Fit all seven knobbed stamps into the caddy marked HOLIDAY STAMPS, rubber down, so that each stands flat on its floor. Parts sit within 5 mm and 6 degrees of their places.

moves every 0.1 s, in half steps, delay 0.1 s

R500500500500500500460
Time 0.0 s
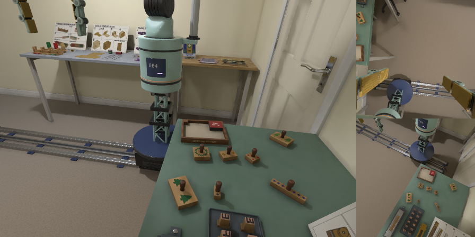C529 R396520424500600500401500516176e434349495

R506502497500500500460
R513506492500498500460
R535516478500494500460
R561528460500490500460
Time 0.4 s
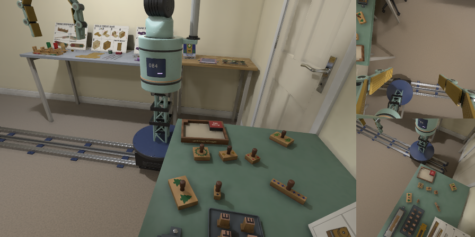C529 R398521422500600500401500515148e434349494

R582538445500486500460
R596542439500484500460
R600542438498482500460
R601540436498482498460
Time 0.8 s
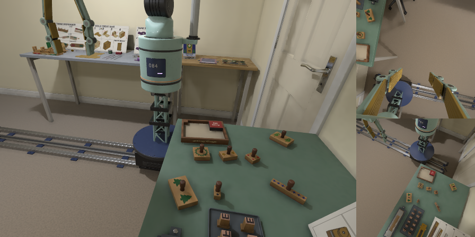C529 R417529410499600501400499504090e441354483

R601540434497484496460
R601542434497484496468
R601542434495482497500
R601542436495482497500
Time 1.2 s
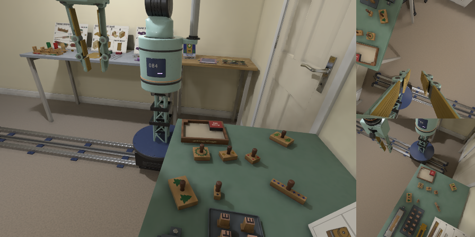C529 R438538396499600502400499492036e452361470

R599542436497484496500
R601542434497484496500
R601542434495482497500
R599542436495482497500
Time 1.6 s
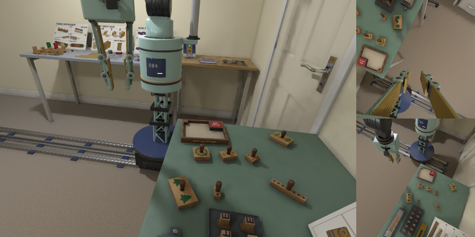C529 R460547382499600502402499479036e464371457

R584540444495486497500
R564540456495490497500
R540528473495494497500
R519518489
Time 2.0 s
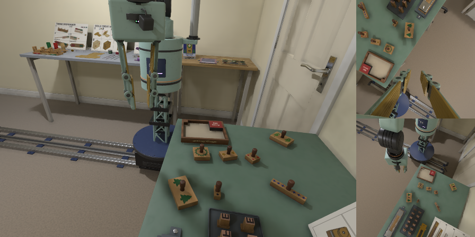C529 R477556371499600502405499469036e475381447

R504508497
hold
hold
hold
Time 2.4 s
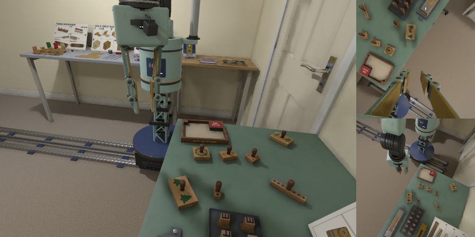C529 R478557370499600500405500469036e476382445

hold
R500500498
R505504493500498500500
R512510484
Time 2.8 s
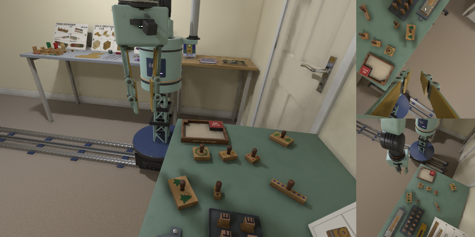C529 R478557370500600500405500469036e476382445

R526522461
R541532439
R553540423
R556540418
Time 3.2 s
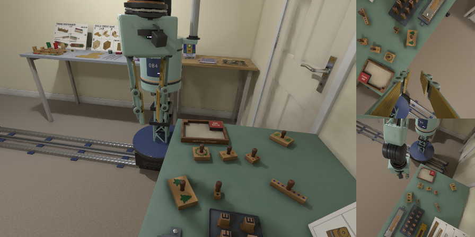C529 R484563360500600501405500468036e479389440

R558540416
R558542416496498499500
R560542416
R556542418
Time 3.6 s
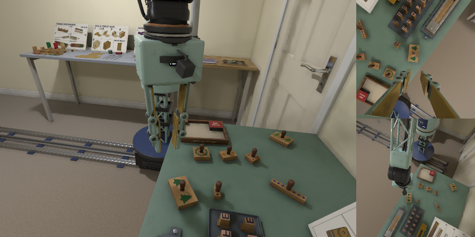C529 R497571341499600502405500468036e487406429

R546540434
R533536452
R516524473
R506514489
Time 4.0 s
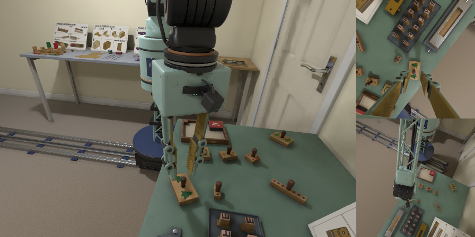C529 R506579328499600502405500468036e493423421

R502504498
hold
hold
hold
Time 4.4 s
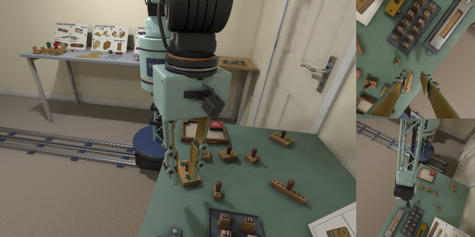C529 R506580328500600500405500467036e493424420

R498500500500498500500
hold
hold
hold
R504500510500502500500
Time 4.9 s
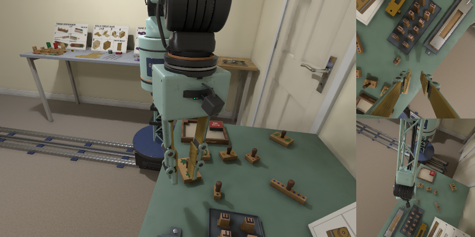C529 R506580328500600500406500467036e493424421

R506500525
R512500553500504500500
R516500576500506500500
R516498578500506500500
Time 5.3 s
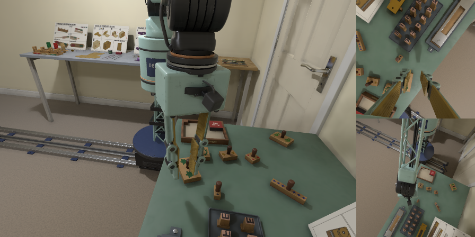C529 R507581334500600500405500468036e494419423

R514498565502504500500
R508500537
R502500512
hold
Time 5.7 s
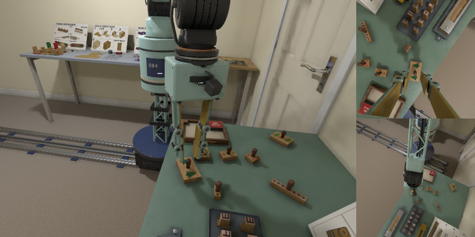C529 R510580347500600498404500471036e497410428

R500502500
hold
R500500500
hold
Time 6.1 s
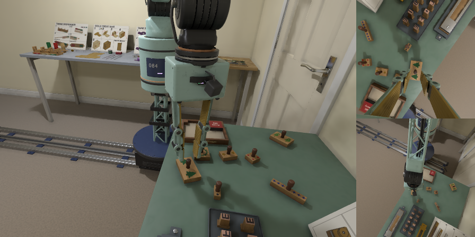C529 R510580347500600500404500471036e496410428

hold
hold
R500512500
R500524500500500500490
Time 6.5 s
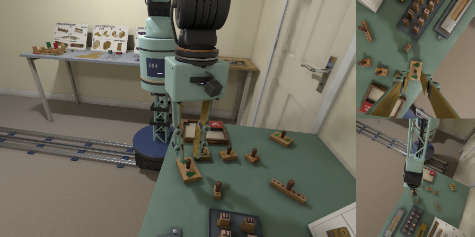C529 R510581347500600500404500471036e496411428

R500534500
R500534500
R500526500
R502514500
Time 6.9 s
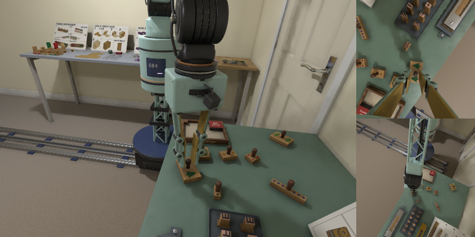C529 R510587347500600500404500471026e497415425

R502504500
R500502500
hold
R500498500500502500474
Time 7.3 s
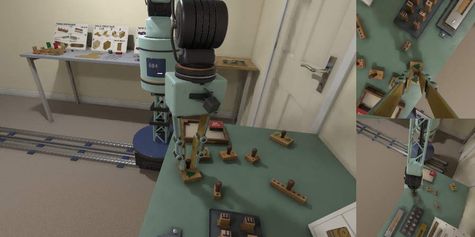C529 R510589347500600500404500471026e497416425

hold
R500500500500500500500
hold
hold
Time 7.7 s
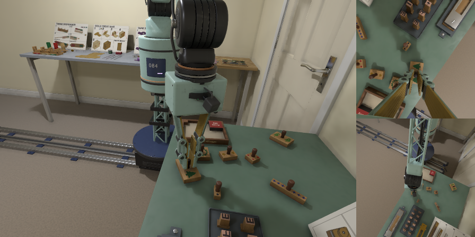C529 R510589347500600500404500472013e497416425

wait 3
R500490500
R500474500
R501450506500496500500
R502436514500488500500
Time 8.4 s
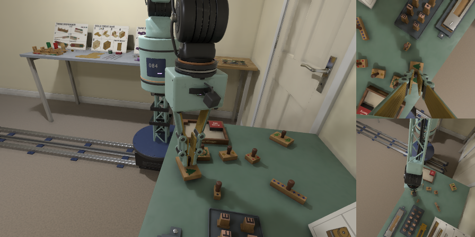C529 R510585348500600500404500472012e497414426

R505446534502472500500
R510468551502458502500
R514490565502450502500
R515496571504444501500
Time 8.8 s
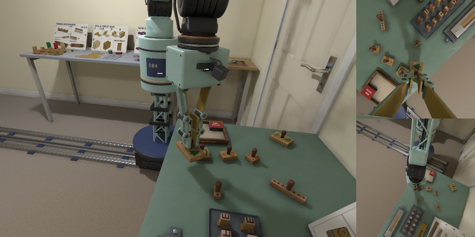C529 R512575356500600499414500449012e497403432

R513498571504442499500
R513500573504442499500
R513500573504442499500
R513500573504442501500
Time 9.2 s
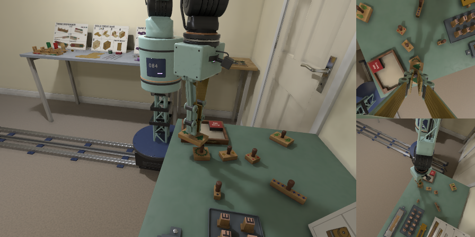C529 R515575370500600499440499420012e500395438

R513500571504442501500
R513504569504446499500
R511518555502456500500
R508530539502468500500
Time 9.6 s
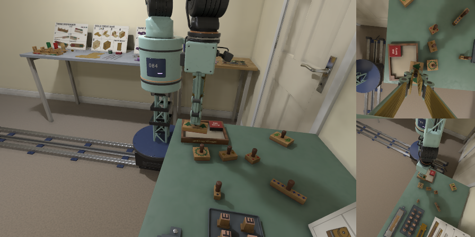C529 R518576387500600499484499401012e504389443

R503530522504482501500
R501520508
R500508502
hold
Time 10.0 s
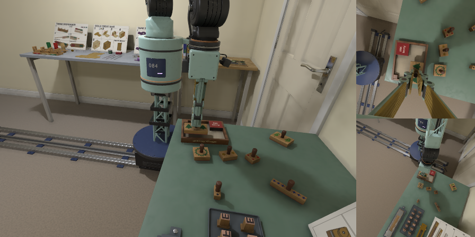C529 R519581391499600501495501400012e506392442

hold
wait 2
R500502498
hold
R502506498
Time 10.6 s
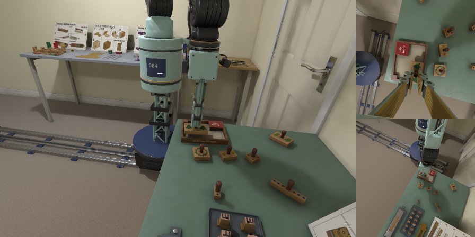C529 R519582391499600501495501400012e506392442

R502508500
R500510500
R498510500
R498510500498498498500
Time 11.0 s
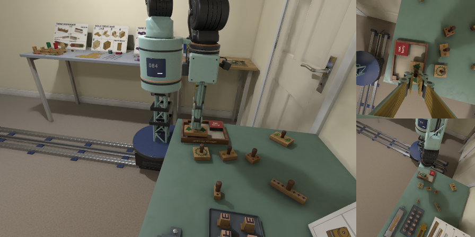C529 R519584391499600501495501400012e506394441

R498510498
R498508498
R497508496
R497508496
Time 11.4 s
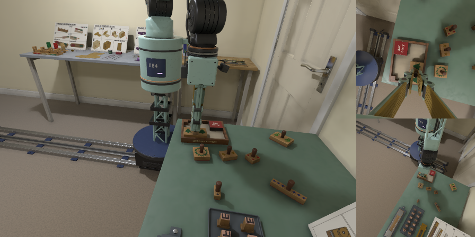C529 R519586390500600500496500400012e506395440

R498506498
hold
R500502500
R500502500500500502511
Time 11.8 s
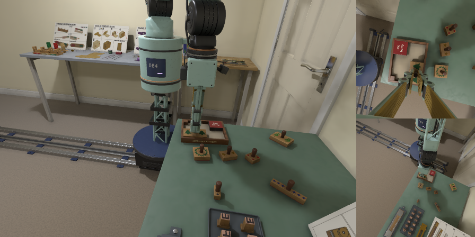C529 R519587390500600500496500400012e506396439

hold
hold
hold
hold
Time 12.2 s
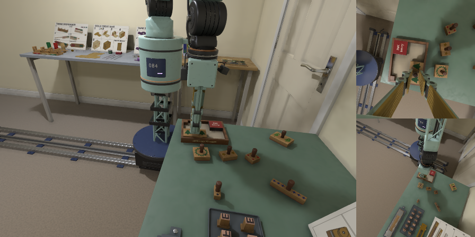C529 R519587390499600500496500400024e506396439

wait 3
R508492499
R522484501500496500500
R553474500500488500500
R583470499500480500513
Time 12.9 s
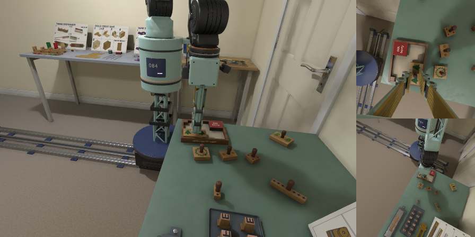C529 R521585390500600500497500400024e507395440

R603476500500476500500
R611490499500474500500
R613500501502472498500
R615500500502472498500
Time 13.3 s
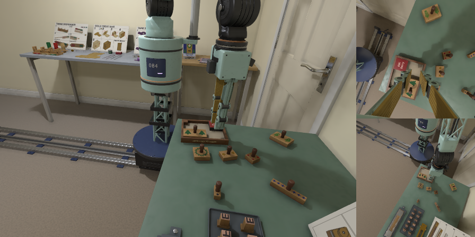C529 R538580390499600500511500401031e521394445

R615500500500474498500
R615502500499474496500
R613502499499474496500
R613500499497472496500
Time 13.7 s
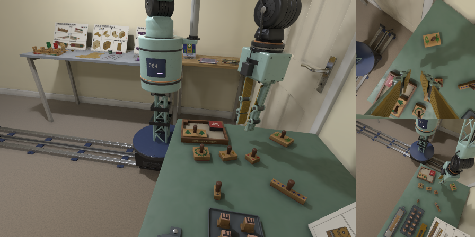C529 R567581389498600501534501406037e536399448

R613502499497472496500
R609500499499474496500
R589500500499480496500
R563502500499486496500
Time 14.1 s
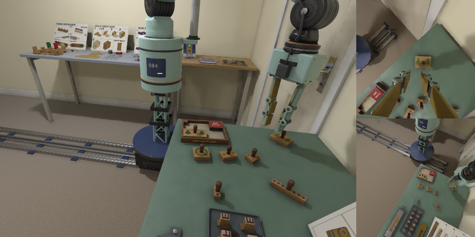C529 R591580389498600501553501415037e550406452

R532500499
R512500498499498496500
hold
hold
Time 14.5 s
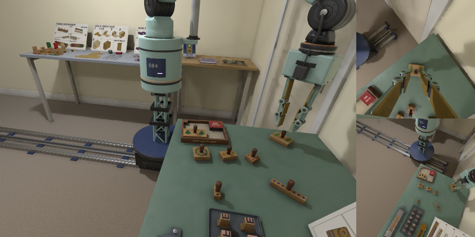C529 R600581389499600500558501419037e555409453

hold
hold
hold
R500512500
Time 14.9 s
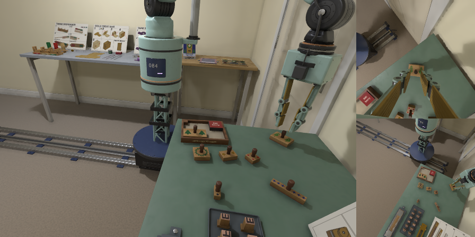C529 R600581389500600500558500419037e554409453

R502524502500498500490
R502534502
R502534500
R500524500
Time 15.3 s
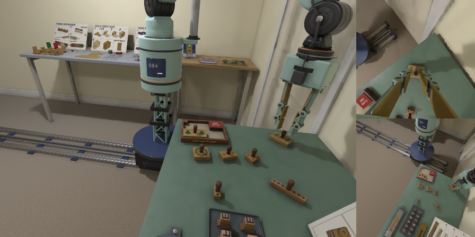C529 R600585389500600501559501419032e556412452

R500516500
hold
hold
hold
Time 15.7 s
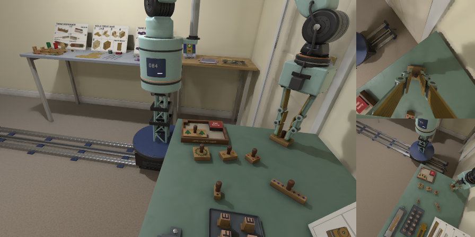C529 R600589389500600500559501419027e556414450

R500500500500500500474
hold
hold
hold
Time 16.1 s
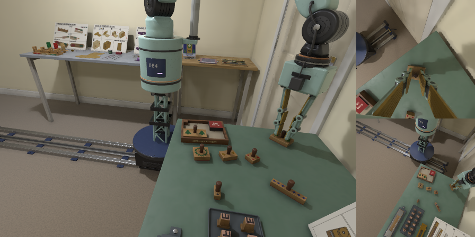C529 R600589389500600500559501419027e556414450

hold
hold
hold
hold
R490490502500502500500
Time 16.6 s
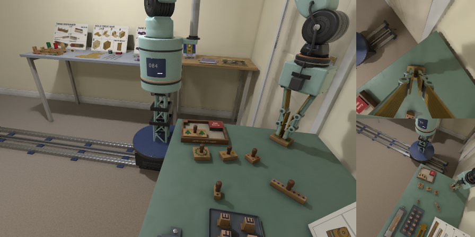C529 R600589389500600500559501419012e556414450

R476480502500508500500
R444468503500518498500
R413466501500528500500
R389474501502534500500
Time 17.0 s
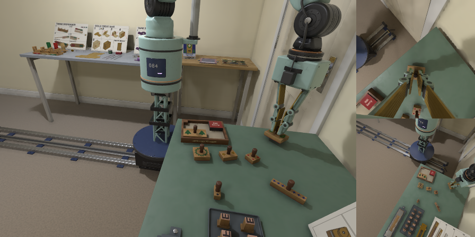C529 R592584389500600499551499414012e552409451

R381488502502538502500
R375500505505538503500
R377498505503538504500
R379500503503540504500
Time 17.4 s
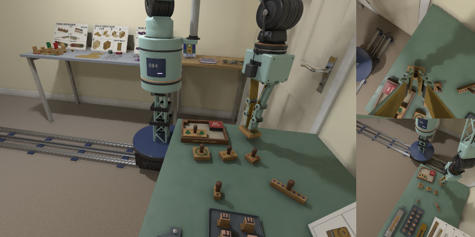C529 R566582390502600500525499403012e537399448

R385500504503538504500
R405500503503530504500
R431500501501522504500
R462500500
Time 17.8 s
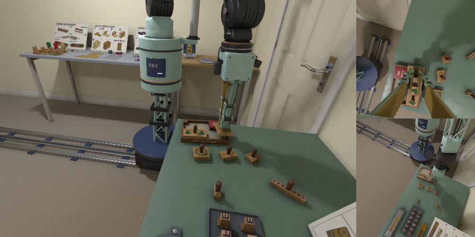C529 R543582391502600500499500400012e522395445

R488500500501504504500
hold
hold
R500500500
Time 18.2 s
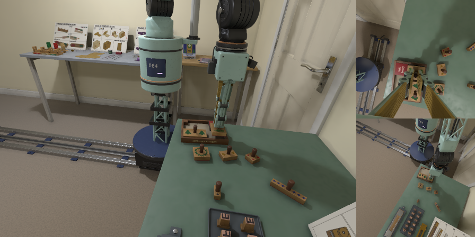C529 R540582391500600500495500400012e519394445

hold
hold
R500500500
R500504500
R500510500
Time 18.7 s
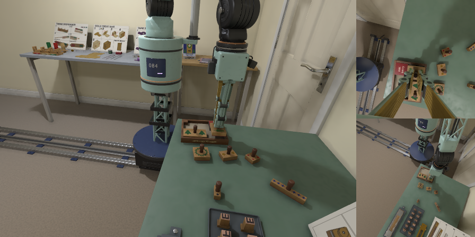C529 R540582391500600500495500400012e519394445

R500512500
R500512500
R500510500
R502510500
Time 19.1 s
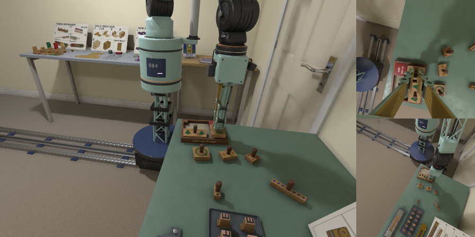C529 R540584391500600500495500400012e520396444

R502510500
R504510499
R502506500
R502504500
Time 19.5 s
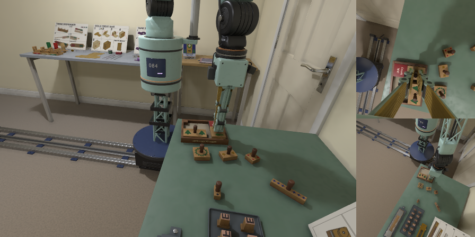C529 R540586391500600500495500400012e521398442

hold
R500502500500500500511
hold
hold
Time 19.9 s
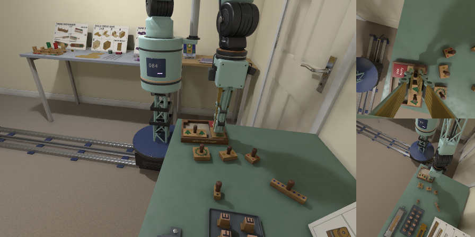C529 R540587391500600500495500400012e521398442

hold
hold
hold
R500488500
R500474500
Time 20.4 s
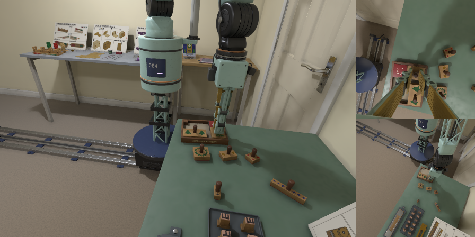C529 R540587392500600500495500400024e521398442

R500452498
R499440494500500500513
R496450474
R492472449502502500500
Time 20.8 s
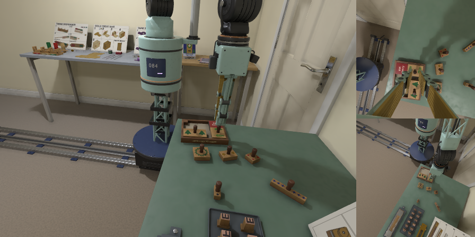C529 R540576390500600499495499400031e519391447

R485494417502504502500
R480498396502506500500
R480502386500508500500
R480504384498508500500
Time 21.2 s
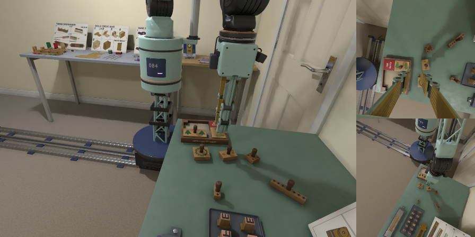C529 R537574375500600501493501400037e515396442

R480502384496506501500
R478502382496506501500
R478506384494506499500
R481510390494506499500
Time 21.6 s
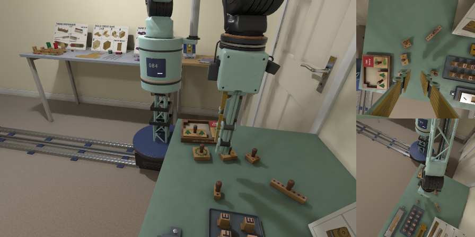C529 R532574346500600503487503401037e510410431

R484522409494506499500
R490534433
R494532464
R498522486
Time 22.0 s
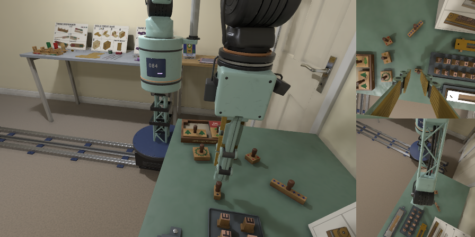C529 R529578329500600503484503401037e507426422

R500512498
hold
hold
hold
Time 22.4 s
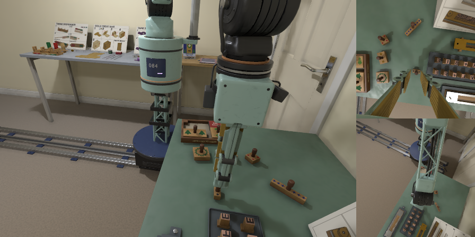C529 R529581328500600500484501401037e507428421

hold
R500512498500502500500
R499524496500502500490
R497534496
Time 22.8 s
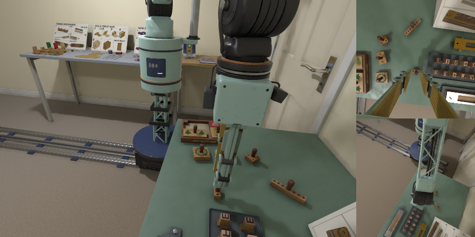C529 R529582328500600500483500401037e507428421

R498534498
R500524498
R500516500
R500506500
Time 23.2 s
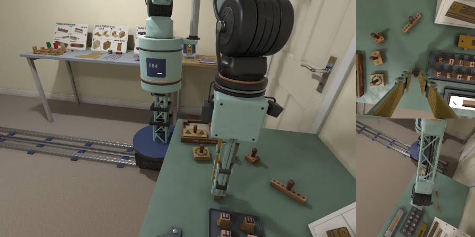C529 R528588328500600501483501401027e507433419

hold
hold
R500498500500500500474
hold
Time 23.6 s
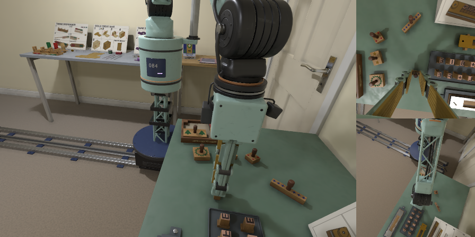C529 R528589328500600500483500401027e507434419

hold
hold
hold
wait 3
R499490508500506500500
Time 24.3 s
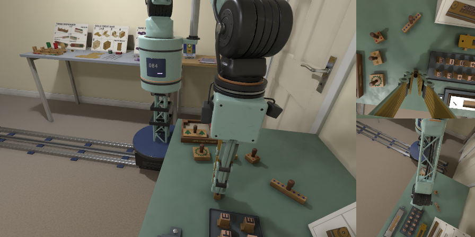C529 R528589328500600500483500401012e507433419

R497476523500512500500
R492448554500526500500
R489430585500540502500
R486430607502550502500
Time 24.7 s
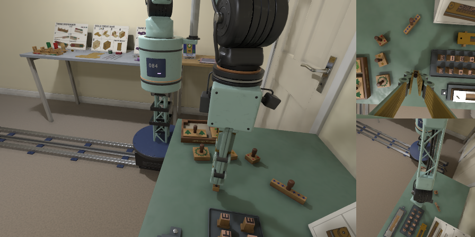C529 R528585331501600500476500403012e506424423

R485452614506556501500
R484478618508558501500
R486492618508556501500
R486500618508556499500
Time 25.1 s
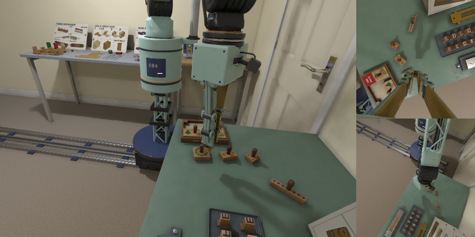C529 R525573357500600497436498423012e505400436

R484502618508558499500
R484500618506558501500
R484500618506558501500
R484502618506556501500
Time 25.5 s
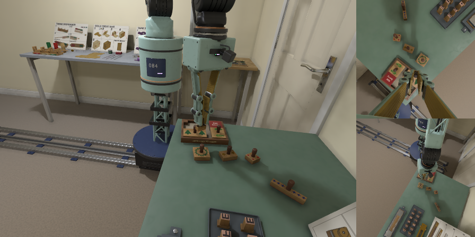C529 R522573383501600497410500457012e505388445

R485508614506554499500
R488526593506544501500
R492544566506532501500
R497544533506518501500
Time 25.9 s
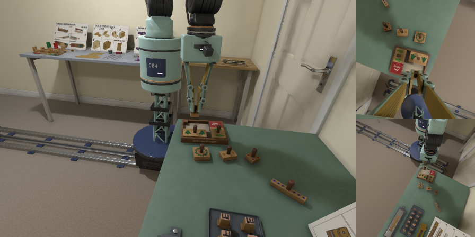C529 R519574404501600497400501492012e506381451

R498530512
R498514502
hold
hold
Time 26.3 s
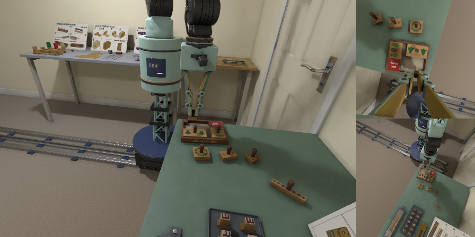C529 R518582411500600500400500503012e508386448

hold
hold
R500502500500502500500
R502508500
R502512500
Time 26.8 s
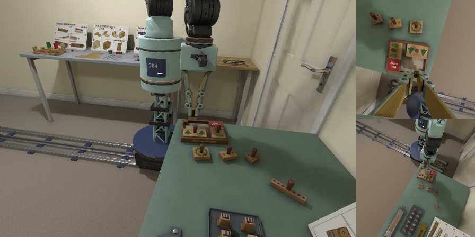C529 R518582411500600500400500504012e508386448

R500512500
R498510500
R498510502
R499510504
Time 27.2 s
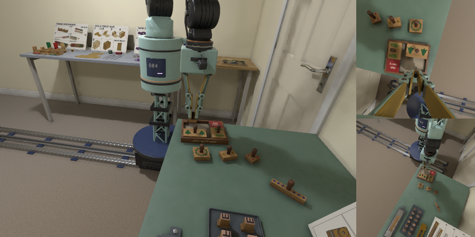C529 R518584411500600500400500504012e508388446

R497510505
R496508503
R498506502
R498504502
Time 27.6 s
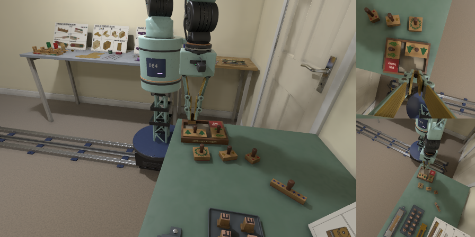C529 R518586412500600500400500504012e508389445

R498504502
R498502500502500500511
hold
hold
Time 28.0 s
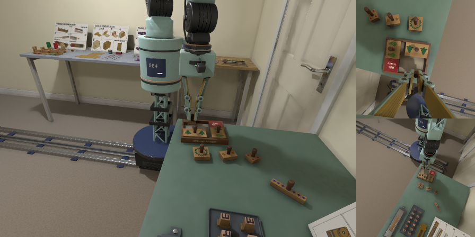C529 R518587412500600500400500504012e508389444

hold
hold
hold
hold
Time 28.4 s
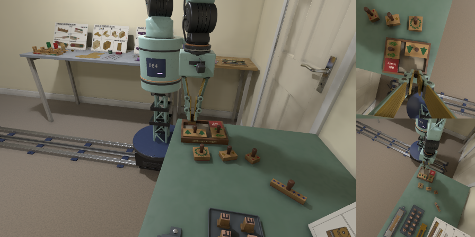C529 R518587412501600500400501504015e508389444

hold
R502500500
hold
hold
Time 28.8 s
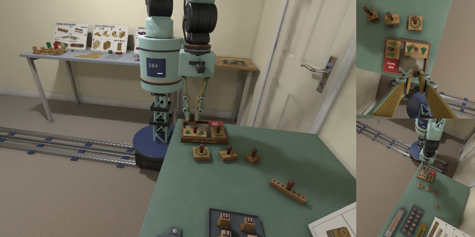C529 R518587412500600500400500504024e508390444

hold
R500488500
R500474498
R501452492
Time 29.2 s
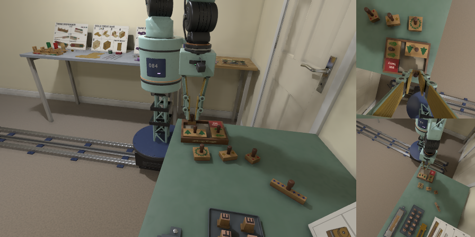C529 R518585412500600500400500504024e508389445

R503442477500500500513
R506452444500498500500
R509474414500496502500
R513494391502494502500
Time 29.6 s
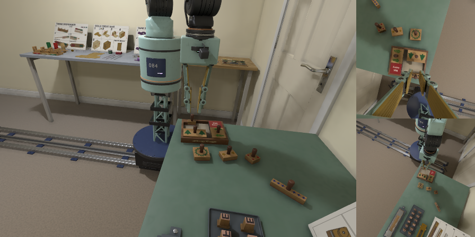C529 R518575403500600499400501503031e506382450

R514498382500494500500
R513504378498496500500
R512508383498496500500
R509520403496496499500
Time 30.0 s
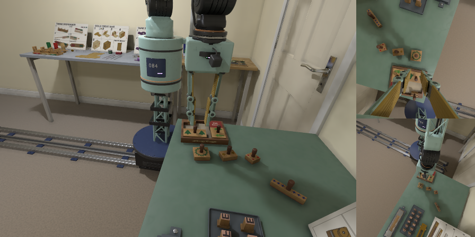C529 R521574381500600502400500500037e505391442

R507534430494496499500
R504532463494498499500
R502524486
R500512498
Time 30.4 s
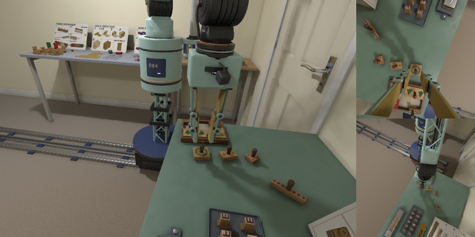C529 R522580365500600502400500497037e505402435

hold
hold
hold
hold
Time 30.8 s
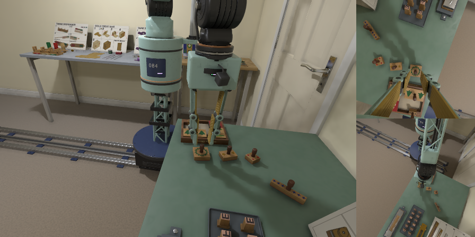C529 R522581365500600500400500497037e505402434

R500512500
R500522500500500500490
R500534500
R500534500
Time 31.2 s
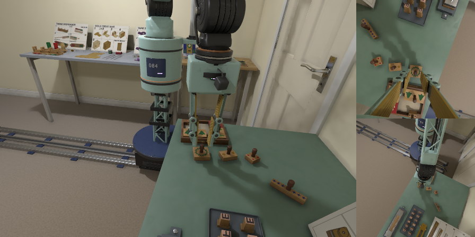C529 R522584365500600500400500497032e505404433

R502526500
R500514500
R500506502
hold
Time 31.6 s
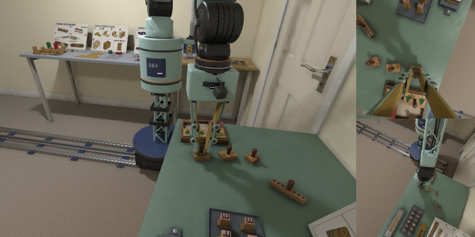C529 R522589365500600500400500497027e506408431

R500500500
R500498500500500500474
hold
hold
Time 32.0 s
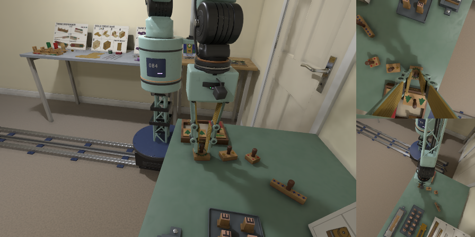C529 R522589365500600500400500497026e506408431

hold
hold
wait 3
R499490506
R497474517
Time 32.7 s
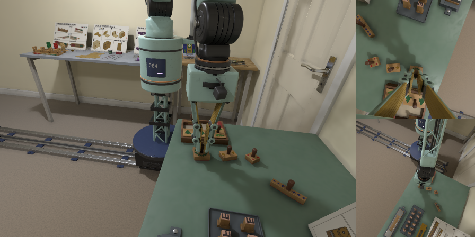C529 R522589365500600500400500497012e506408431

R492448540500502500500
R489428560500504500500
R486424577502504500500
R485436585504504501500
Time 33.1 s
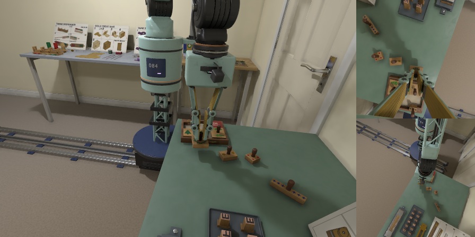C529 R521579373500600498400500499012e505396438

R485464585506506501500
R485486585506506501500
R484504579506504501500
R487516571506504501500
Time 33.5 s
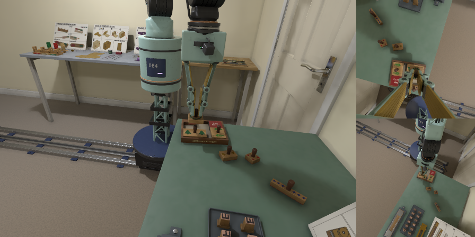C529 R518570392501600498400501503012e503382449

R491538548
R496558525
R497554509
R498532502
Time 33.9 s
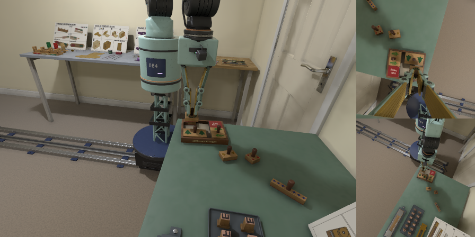C529 R516575403500600500400500504012e504384448

R500512500
hold
hold
hold
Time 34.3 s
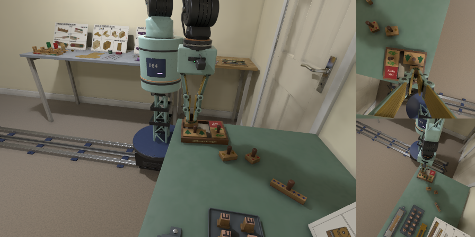C529 R516582403500600501400500504012e505388445

hold
hold
R500504500
R500510498
R500512498
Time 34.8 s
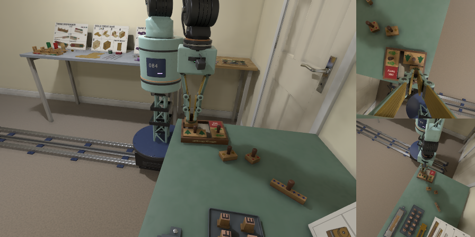C529 R516582403500600501400500504012e505388445

R500510500
R498510500
R496510501
R496510501
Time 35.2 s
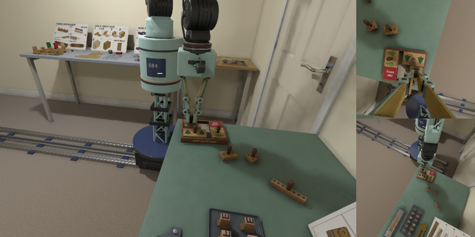C529 R516585403500600501400500504012e505390443

R496508501
R498508500
hold
R500504500
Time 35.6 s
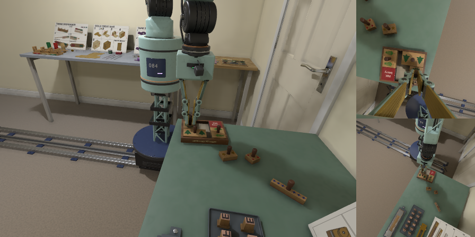C529 R515587403500600501400500504012e505391442

R500502500498502500511
R500500500500500500500
hold
hold
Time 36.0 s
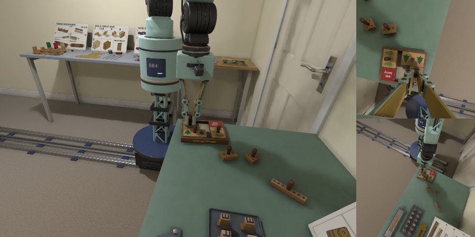C529 R515587403500600500400500504018e505392442

hold
hold
hold
R500498500
R500490500
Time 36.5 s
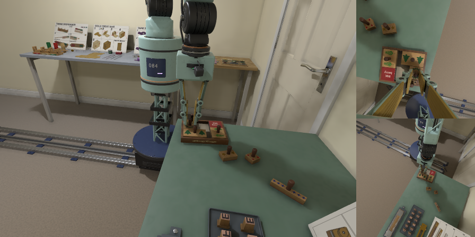C529 R515587403500600501400500504024e505392442

R500480500
R500466500
R502458498500500500513
R505468493500498500500
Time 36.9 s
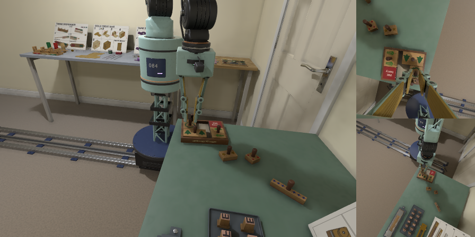C529 R515583403500600500400500504024e504388444

R515488479500496500500
R535500452502490500500
R556502429502484502500
R569502410500482502500
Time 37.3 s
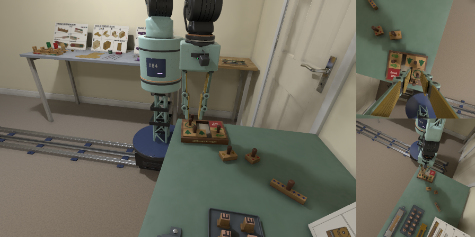C529 R519578398500600500400500500037e506387446

R576502403498480500500
R576502401498478498500
R574504403495480497500
R561508422495484497500
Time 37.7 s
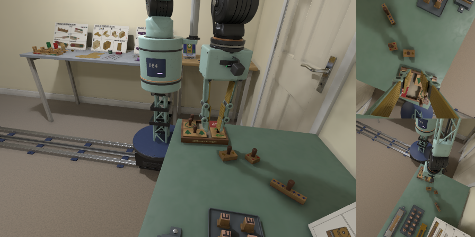C529 R534578377499600502401499485037e514398440

R544510443495488497500
R523512468
R510510488495498497500
hold
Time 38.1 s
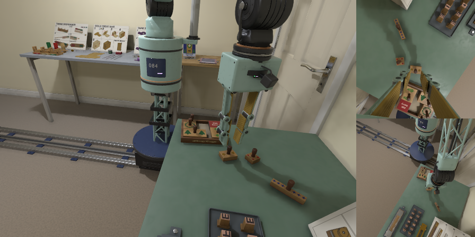C529 R544580364499600503403500476037e519407436

R500500500496500499500
hold
hold
hold
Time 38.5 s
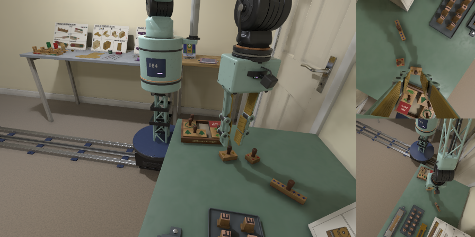C529 R544581364500600501403500476037e519407436

R500512500
R498524500500498500490
R498532498
R500532500
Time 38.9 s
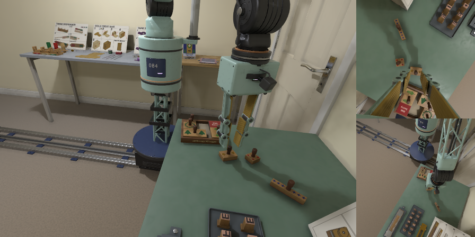C529 R544583364500600500403500475035e519408435

R500526500
R500516500
hold
hold
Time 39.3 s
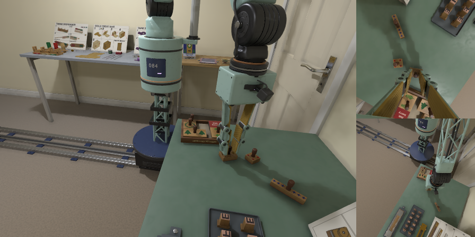C529 R544589364500600501403500475027e520412433

R500502500
R500500500500500500474
R500500500
hold
hold
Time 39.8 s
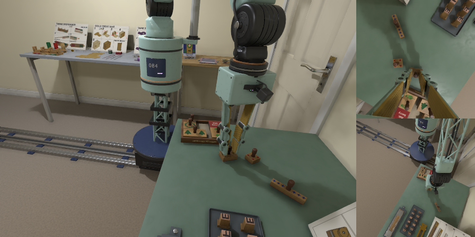C529 R544589364500600500403500475026e520412433

hold
hold
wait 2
R500490502
R499474506500502500500
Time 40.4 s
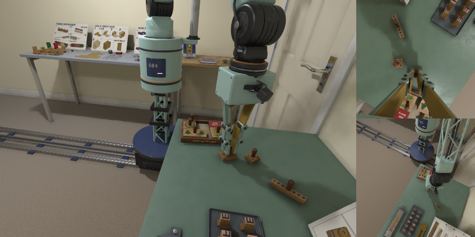C529 R544589364500600500403500475012e520412433

R492448524500504500500
R482430543502508500500
R473434571502512500500
R465454590504516501500
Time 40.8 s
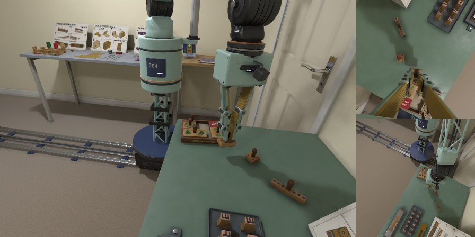C529 R542577371501600499402500480012e518402438

R463478601504518501500
R463492603506518501500
R463502603506518501500
R464508597506518501500
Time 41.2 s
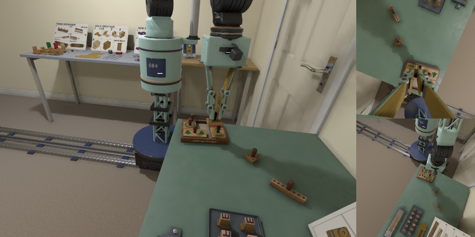C529 R534573393501600499400501493012e514387448

R470526580506514501500
R479542558507510503500
R488542530
R496530511502502502500
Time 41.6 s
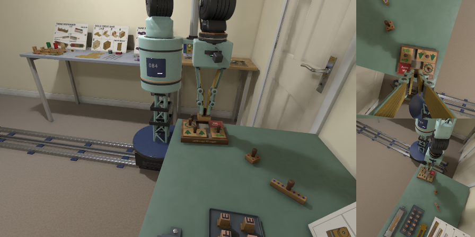C529 R528579408500600501400500503012e513384450

R498514500
hold
R500500500
hold
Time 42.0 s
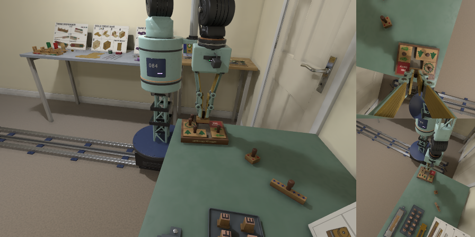C529 R528581409500600501400500503012e514387448

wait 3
R500504500
R502510500
R502512500
R500512500
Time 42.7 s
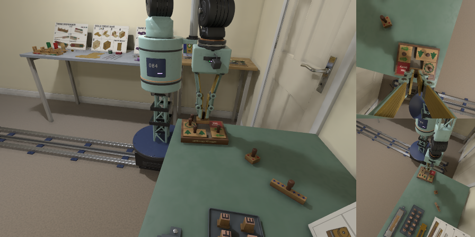C529 R528582409500600501400500503012e514388448

R500510502
R500510502
R500508502
R500508502
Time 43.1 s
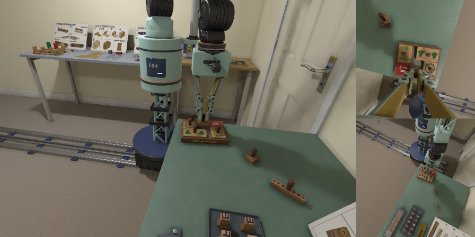C529 R528585409500600501400500503012e515390446

R501508504
R500506502
hold
hold
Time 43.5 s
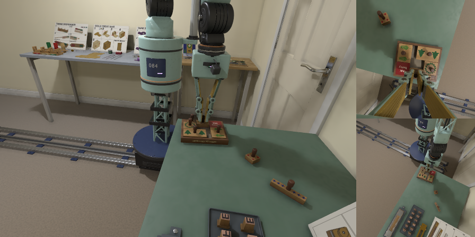C529 R528587409500600501400500503012e515391446

R498500500500500500511
hold
hold
hold
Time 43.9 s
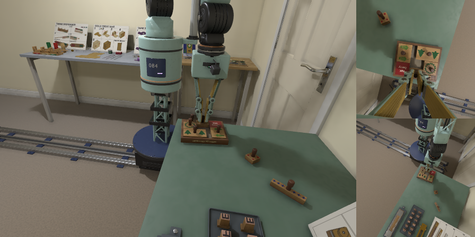C529 R528587409500600501400500503013e515391445

hold
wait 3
R500490500
R500480500
R500464502
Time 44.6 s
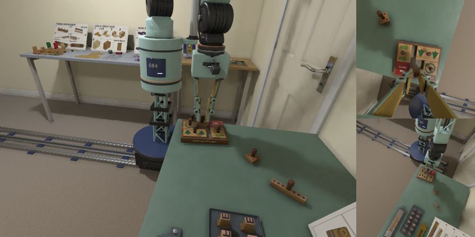C529 R528586409500600501400500503024e515390446

R502458500500500500513
R507470493500498500500
R513490480500494500500
R531500455500486500500
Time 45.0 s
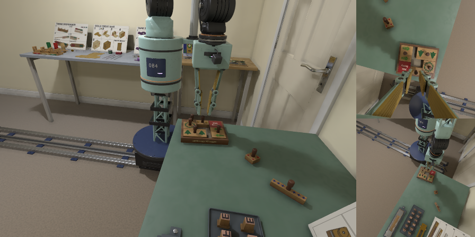C529 R529579409500600500400500503027e514385450

R552500431500478500500
R566500415500474500500
R570502406500472500500
R572502404498470500500
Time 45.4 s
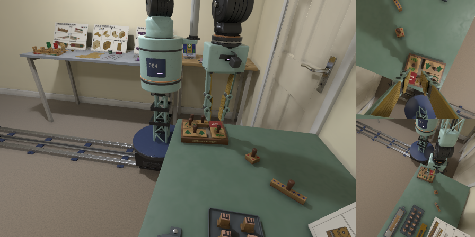C529 R539578395500600501401500488037e519390447

R572504406498470498500
R572502406495472497500
R569502408495472497500
R557508424495476497500
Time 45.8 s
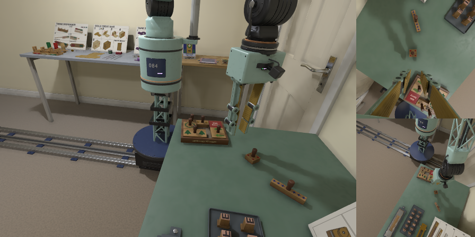C529 R552578377499600503405500468037e526403441

R540514445495484497500
R522512470493492497500
R509508491
R500504498495500497500
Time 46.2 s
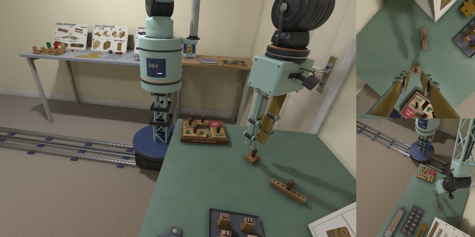C529 R563580362499600503411500454037e531413437

hold
hold
hold
hold
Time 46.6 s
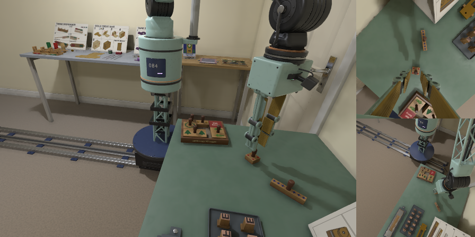C529 R563581362500600501412500453037e530412437

R500510500
R500522500500500500490
R500534500
R500534500
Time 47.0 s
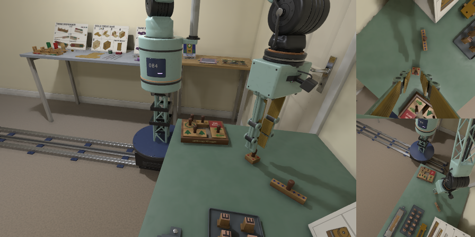C529 R563583361500600501412500453037e530414436

R500526500
R500514500
R500506500
hold
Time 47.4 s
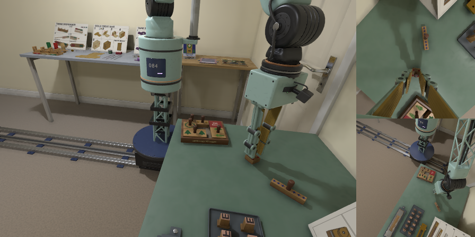C529 R563589362500600501412500453027e531418434

R500500500500500500474
hold
hold
hold
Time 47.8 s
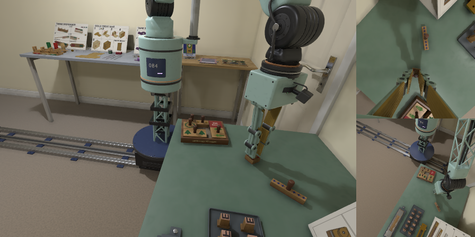C529 R563589361500600501412500453021e531418434

hold
hold
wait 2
R495490507500502500500
R486474514500506500500
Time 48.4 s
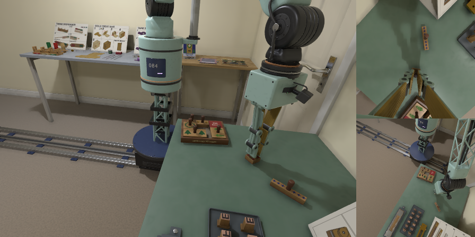C529 R563589361500600501412500453012e531418434

R465448536500514500500
R446430555500520500500
R430434572502526500500
R425452576504530501500
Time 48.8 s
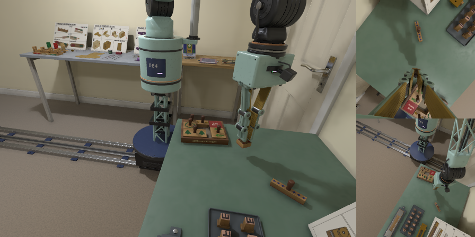C529 R554577371501600498406500465012e526404440

R423478579507530503500
R423492579509530503500
R425502578507530503500
R428508574507528503500
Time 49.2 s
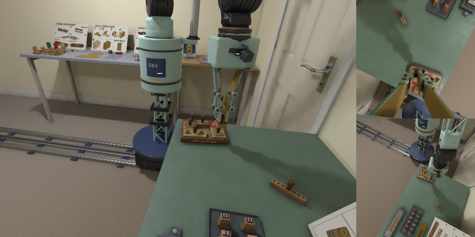C529 R538573388501600499401501487012e517389448

R441526562505524503500
R456542543505518503500
R477542524
R493530509502502502500
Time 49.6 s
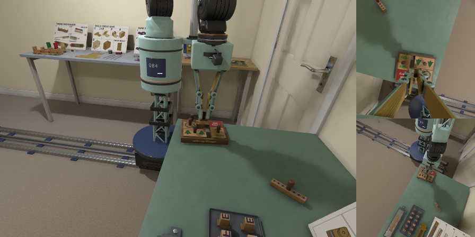C529 R526579400501600500400501503012e511386448

R500516502
R500506500
hold
hold
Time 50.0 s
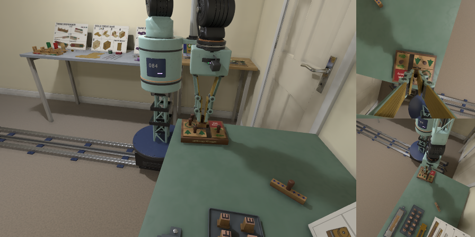C529 R526582401500600501400500504012e512390445

hold
R500502500
R500506500500502500500
R500510498
R500512498
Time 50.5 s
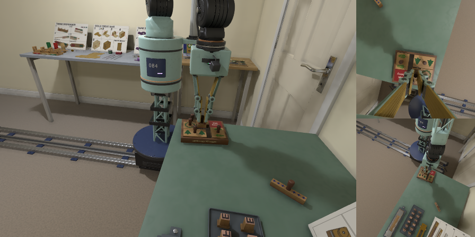C529 R526582401500600501400500504012e512390445

R500512500
R498510500
R498510500
R496510501
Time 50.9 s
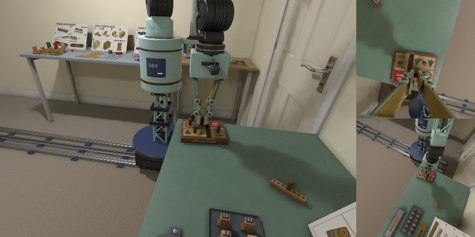C529 R526585401500600501400500504012e512392444

R496508501
R498506500
hold
R498504500
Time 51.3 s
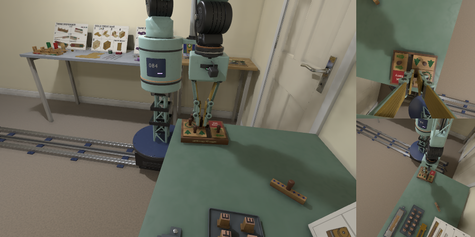C529 R526587401500600501400500504012e512393443

R498502500500500500511
hold
hold
R500500500
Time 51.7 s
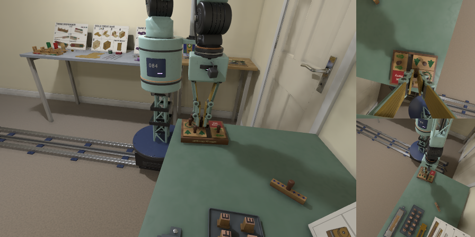C529 R525587401501600501400501504019e512393443

hold
hold
R500498500
R500488500
R500476500
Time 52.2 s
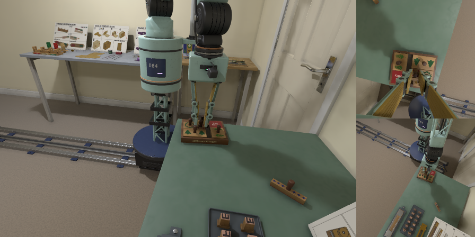C529 R525587401500600501400500504024e512393443

R502458500
R503450495500496500513
R515462479500486500500
R528484461502474502500
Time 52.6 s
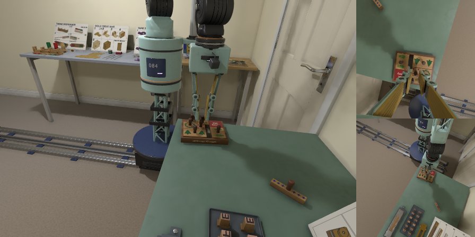C529 R526579400501600500400501503024e510387447

R548500434502460502500
R560502418500448500500
R565502409498442498500
R567502409498442498500
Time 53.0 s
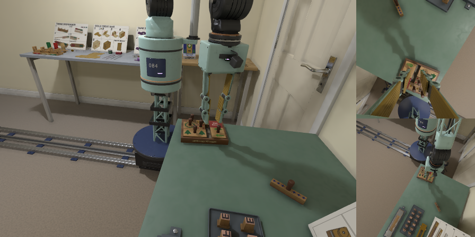C529 R533576390500600502402500480037e515392445

R567502409498442498500
R567504409496440499500
R566502407495440497500
R567500409495442497500
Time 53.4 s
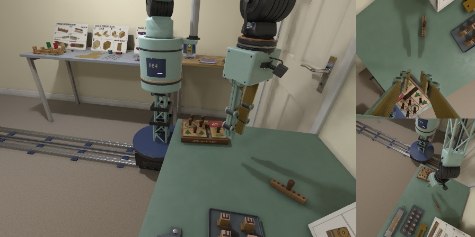C529 R549577367499600503424501435037e522404439

R566504407495442497500
R567504409495442497500
R566504407495442495500
R563506411495444495500
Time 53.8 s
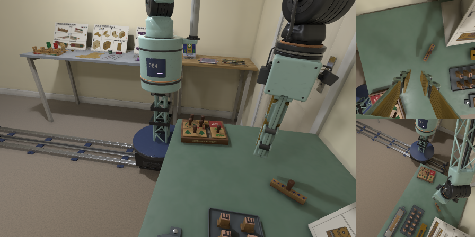C529 R561576350498600503455502411037e529421432

R554516429493454497500
R540524447493468497500
R522522470493482497500
R506516487
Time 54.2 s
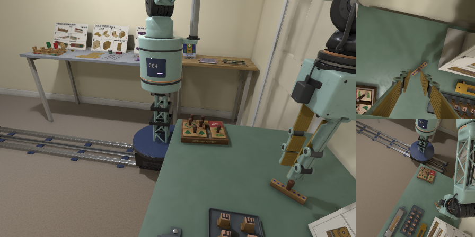C529 R574579332499600503494503400037e534440426

hold
hold
hold
hold
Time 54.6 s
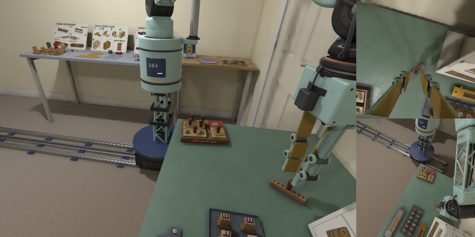C529 R575581330499600501497501400037e534441425

R500502500
hold
hold
R500512500
R500522500500500500490
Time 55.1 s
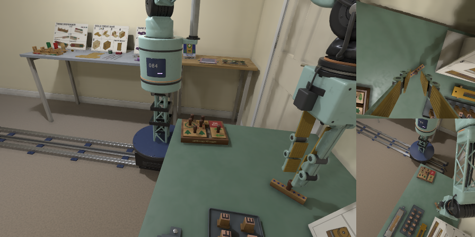C529 R575581330500600500497500400037e534441426

R500534500
R500534500
R500526500
R500514500
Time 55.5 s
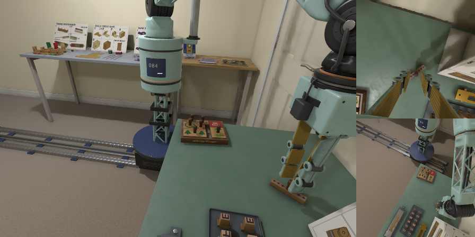C529 R575587330500600501497500400037e535445424

hold
R500502500
hold
R500500500500500500474
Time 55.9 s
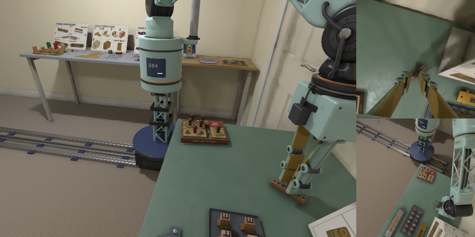C529 R575589330500600500497500400027e535446424

hold
hold
hold
hold
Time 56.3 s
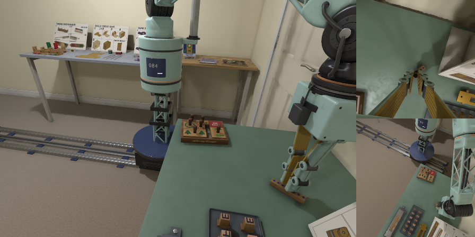C529 R575589330500600500497500400013e535446424

hold
R495490507500502500500
R488476516500506500500
R473450537500512500500
R460430557502520500500
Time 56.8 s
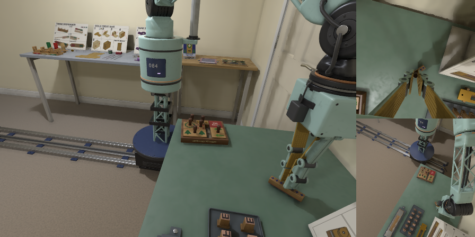C529 R574587332500600500495500400013e534442425

R449424575502526500500
R442432584504530501500
R439456588507532503500
R437480591509532503500
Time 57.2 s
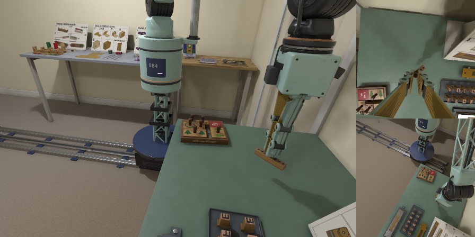C529 R564572347501600497476497403013e528414435

R437498589509532503500
R437500589507532503500
R439498588507532503500
R439500588507532503500
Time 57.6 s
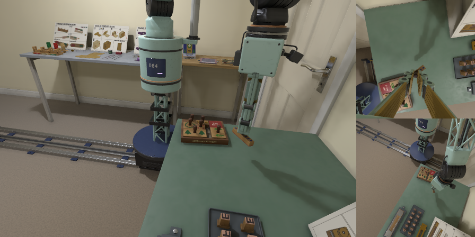C529 R550570367501600498453499411013e521398442

R439504588507532503500
R441512586504532501500
R449532573504526501500
R462554554504520501500
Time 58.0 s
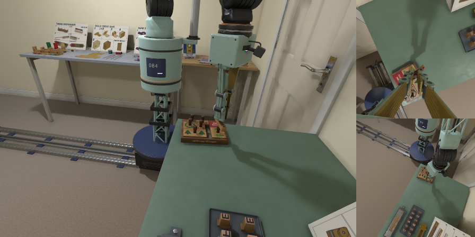C529 R537571386501600499433500425013e515388448

R478558530507512503500
R492540511
R498516500
R500506500
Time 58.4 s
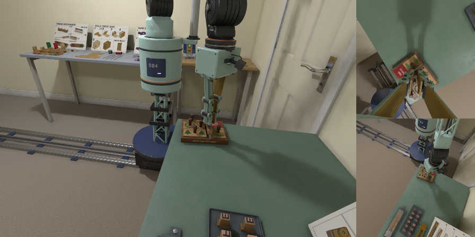C529 R532581394500600501426501432013e514392445

R500502502498500500500
R500500502
hold
hold
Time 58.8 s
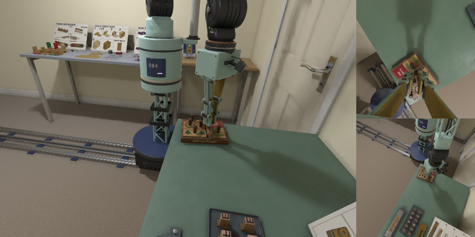C529 R532582394500600501426500432013e515392444

hold
R500502500
R500506498
R500510498
R500512500
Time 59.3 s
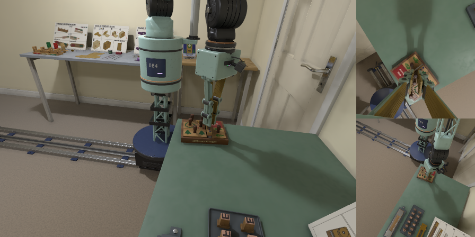C529 R532582394500600501426500432013e515393444

R500510500
R500510500
R500510502
R500510500
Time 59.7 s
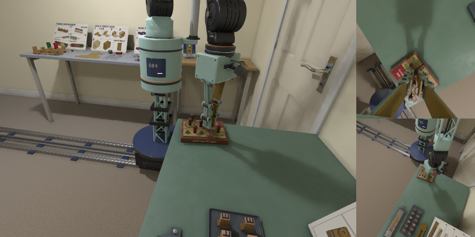C529 R532585394500600501426500432013e515395443

R500508500
R500506500
R500506500
hold
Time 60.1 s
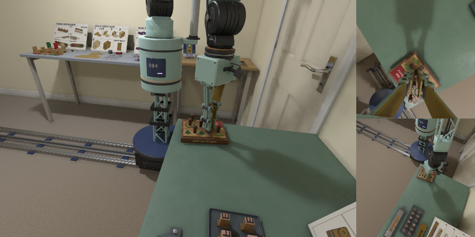C529 R532586394500600501426500432013e516396442

R500502500500500500511
hold
hold
hold
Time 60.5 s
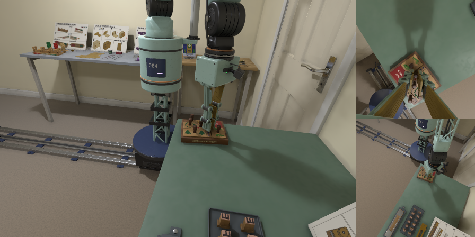C529 R532587394500600501426500432018e516396442

hold
hold
R500488500
R500474500
R500448502
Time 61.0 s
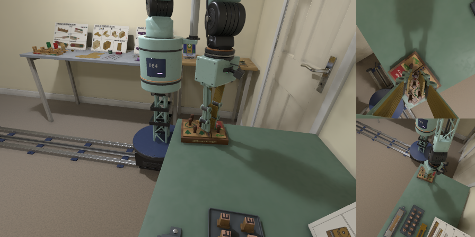C529 R532586394500600501426500432024e516396442

R501428506500500500536
R502414514
R503414518
R503416522
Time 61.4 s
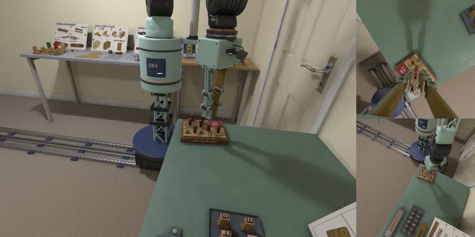C529 R532572395500600500426500432028e513384450

R504418526502500500500
R505434521
R502456516
R501482508
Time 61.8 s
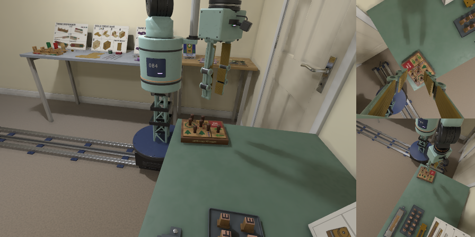C529 R533555400501600499426500432060e511372462

R500494502
hold
hold
hold
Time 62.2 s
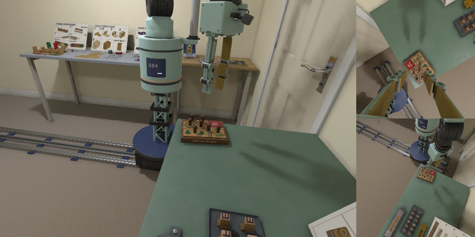C529 R533552401500600500426500432060e510370464

hold
hold
hold
hold
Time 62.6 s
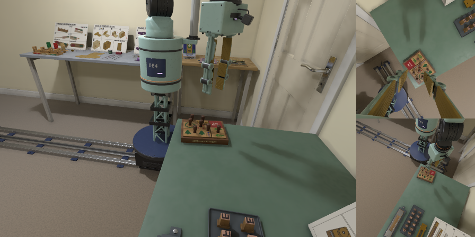C529 R533552401500600500426500432060e510370464

hold
hold
hold
hold
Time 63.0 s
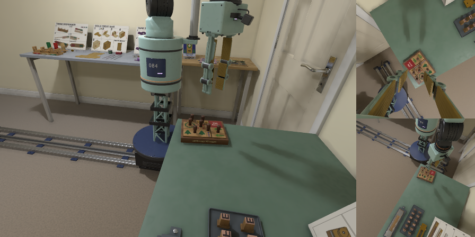C529 R533552401500600500426500432060e510370464

done
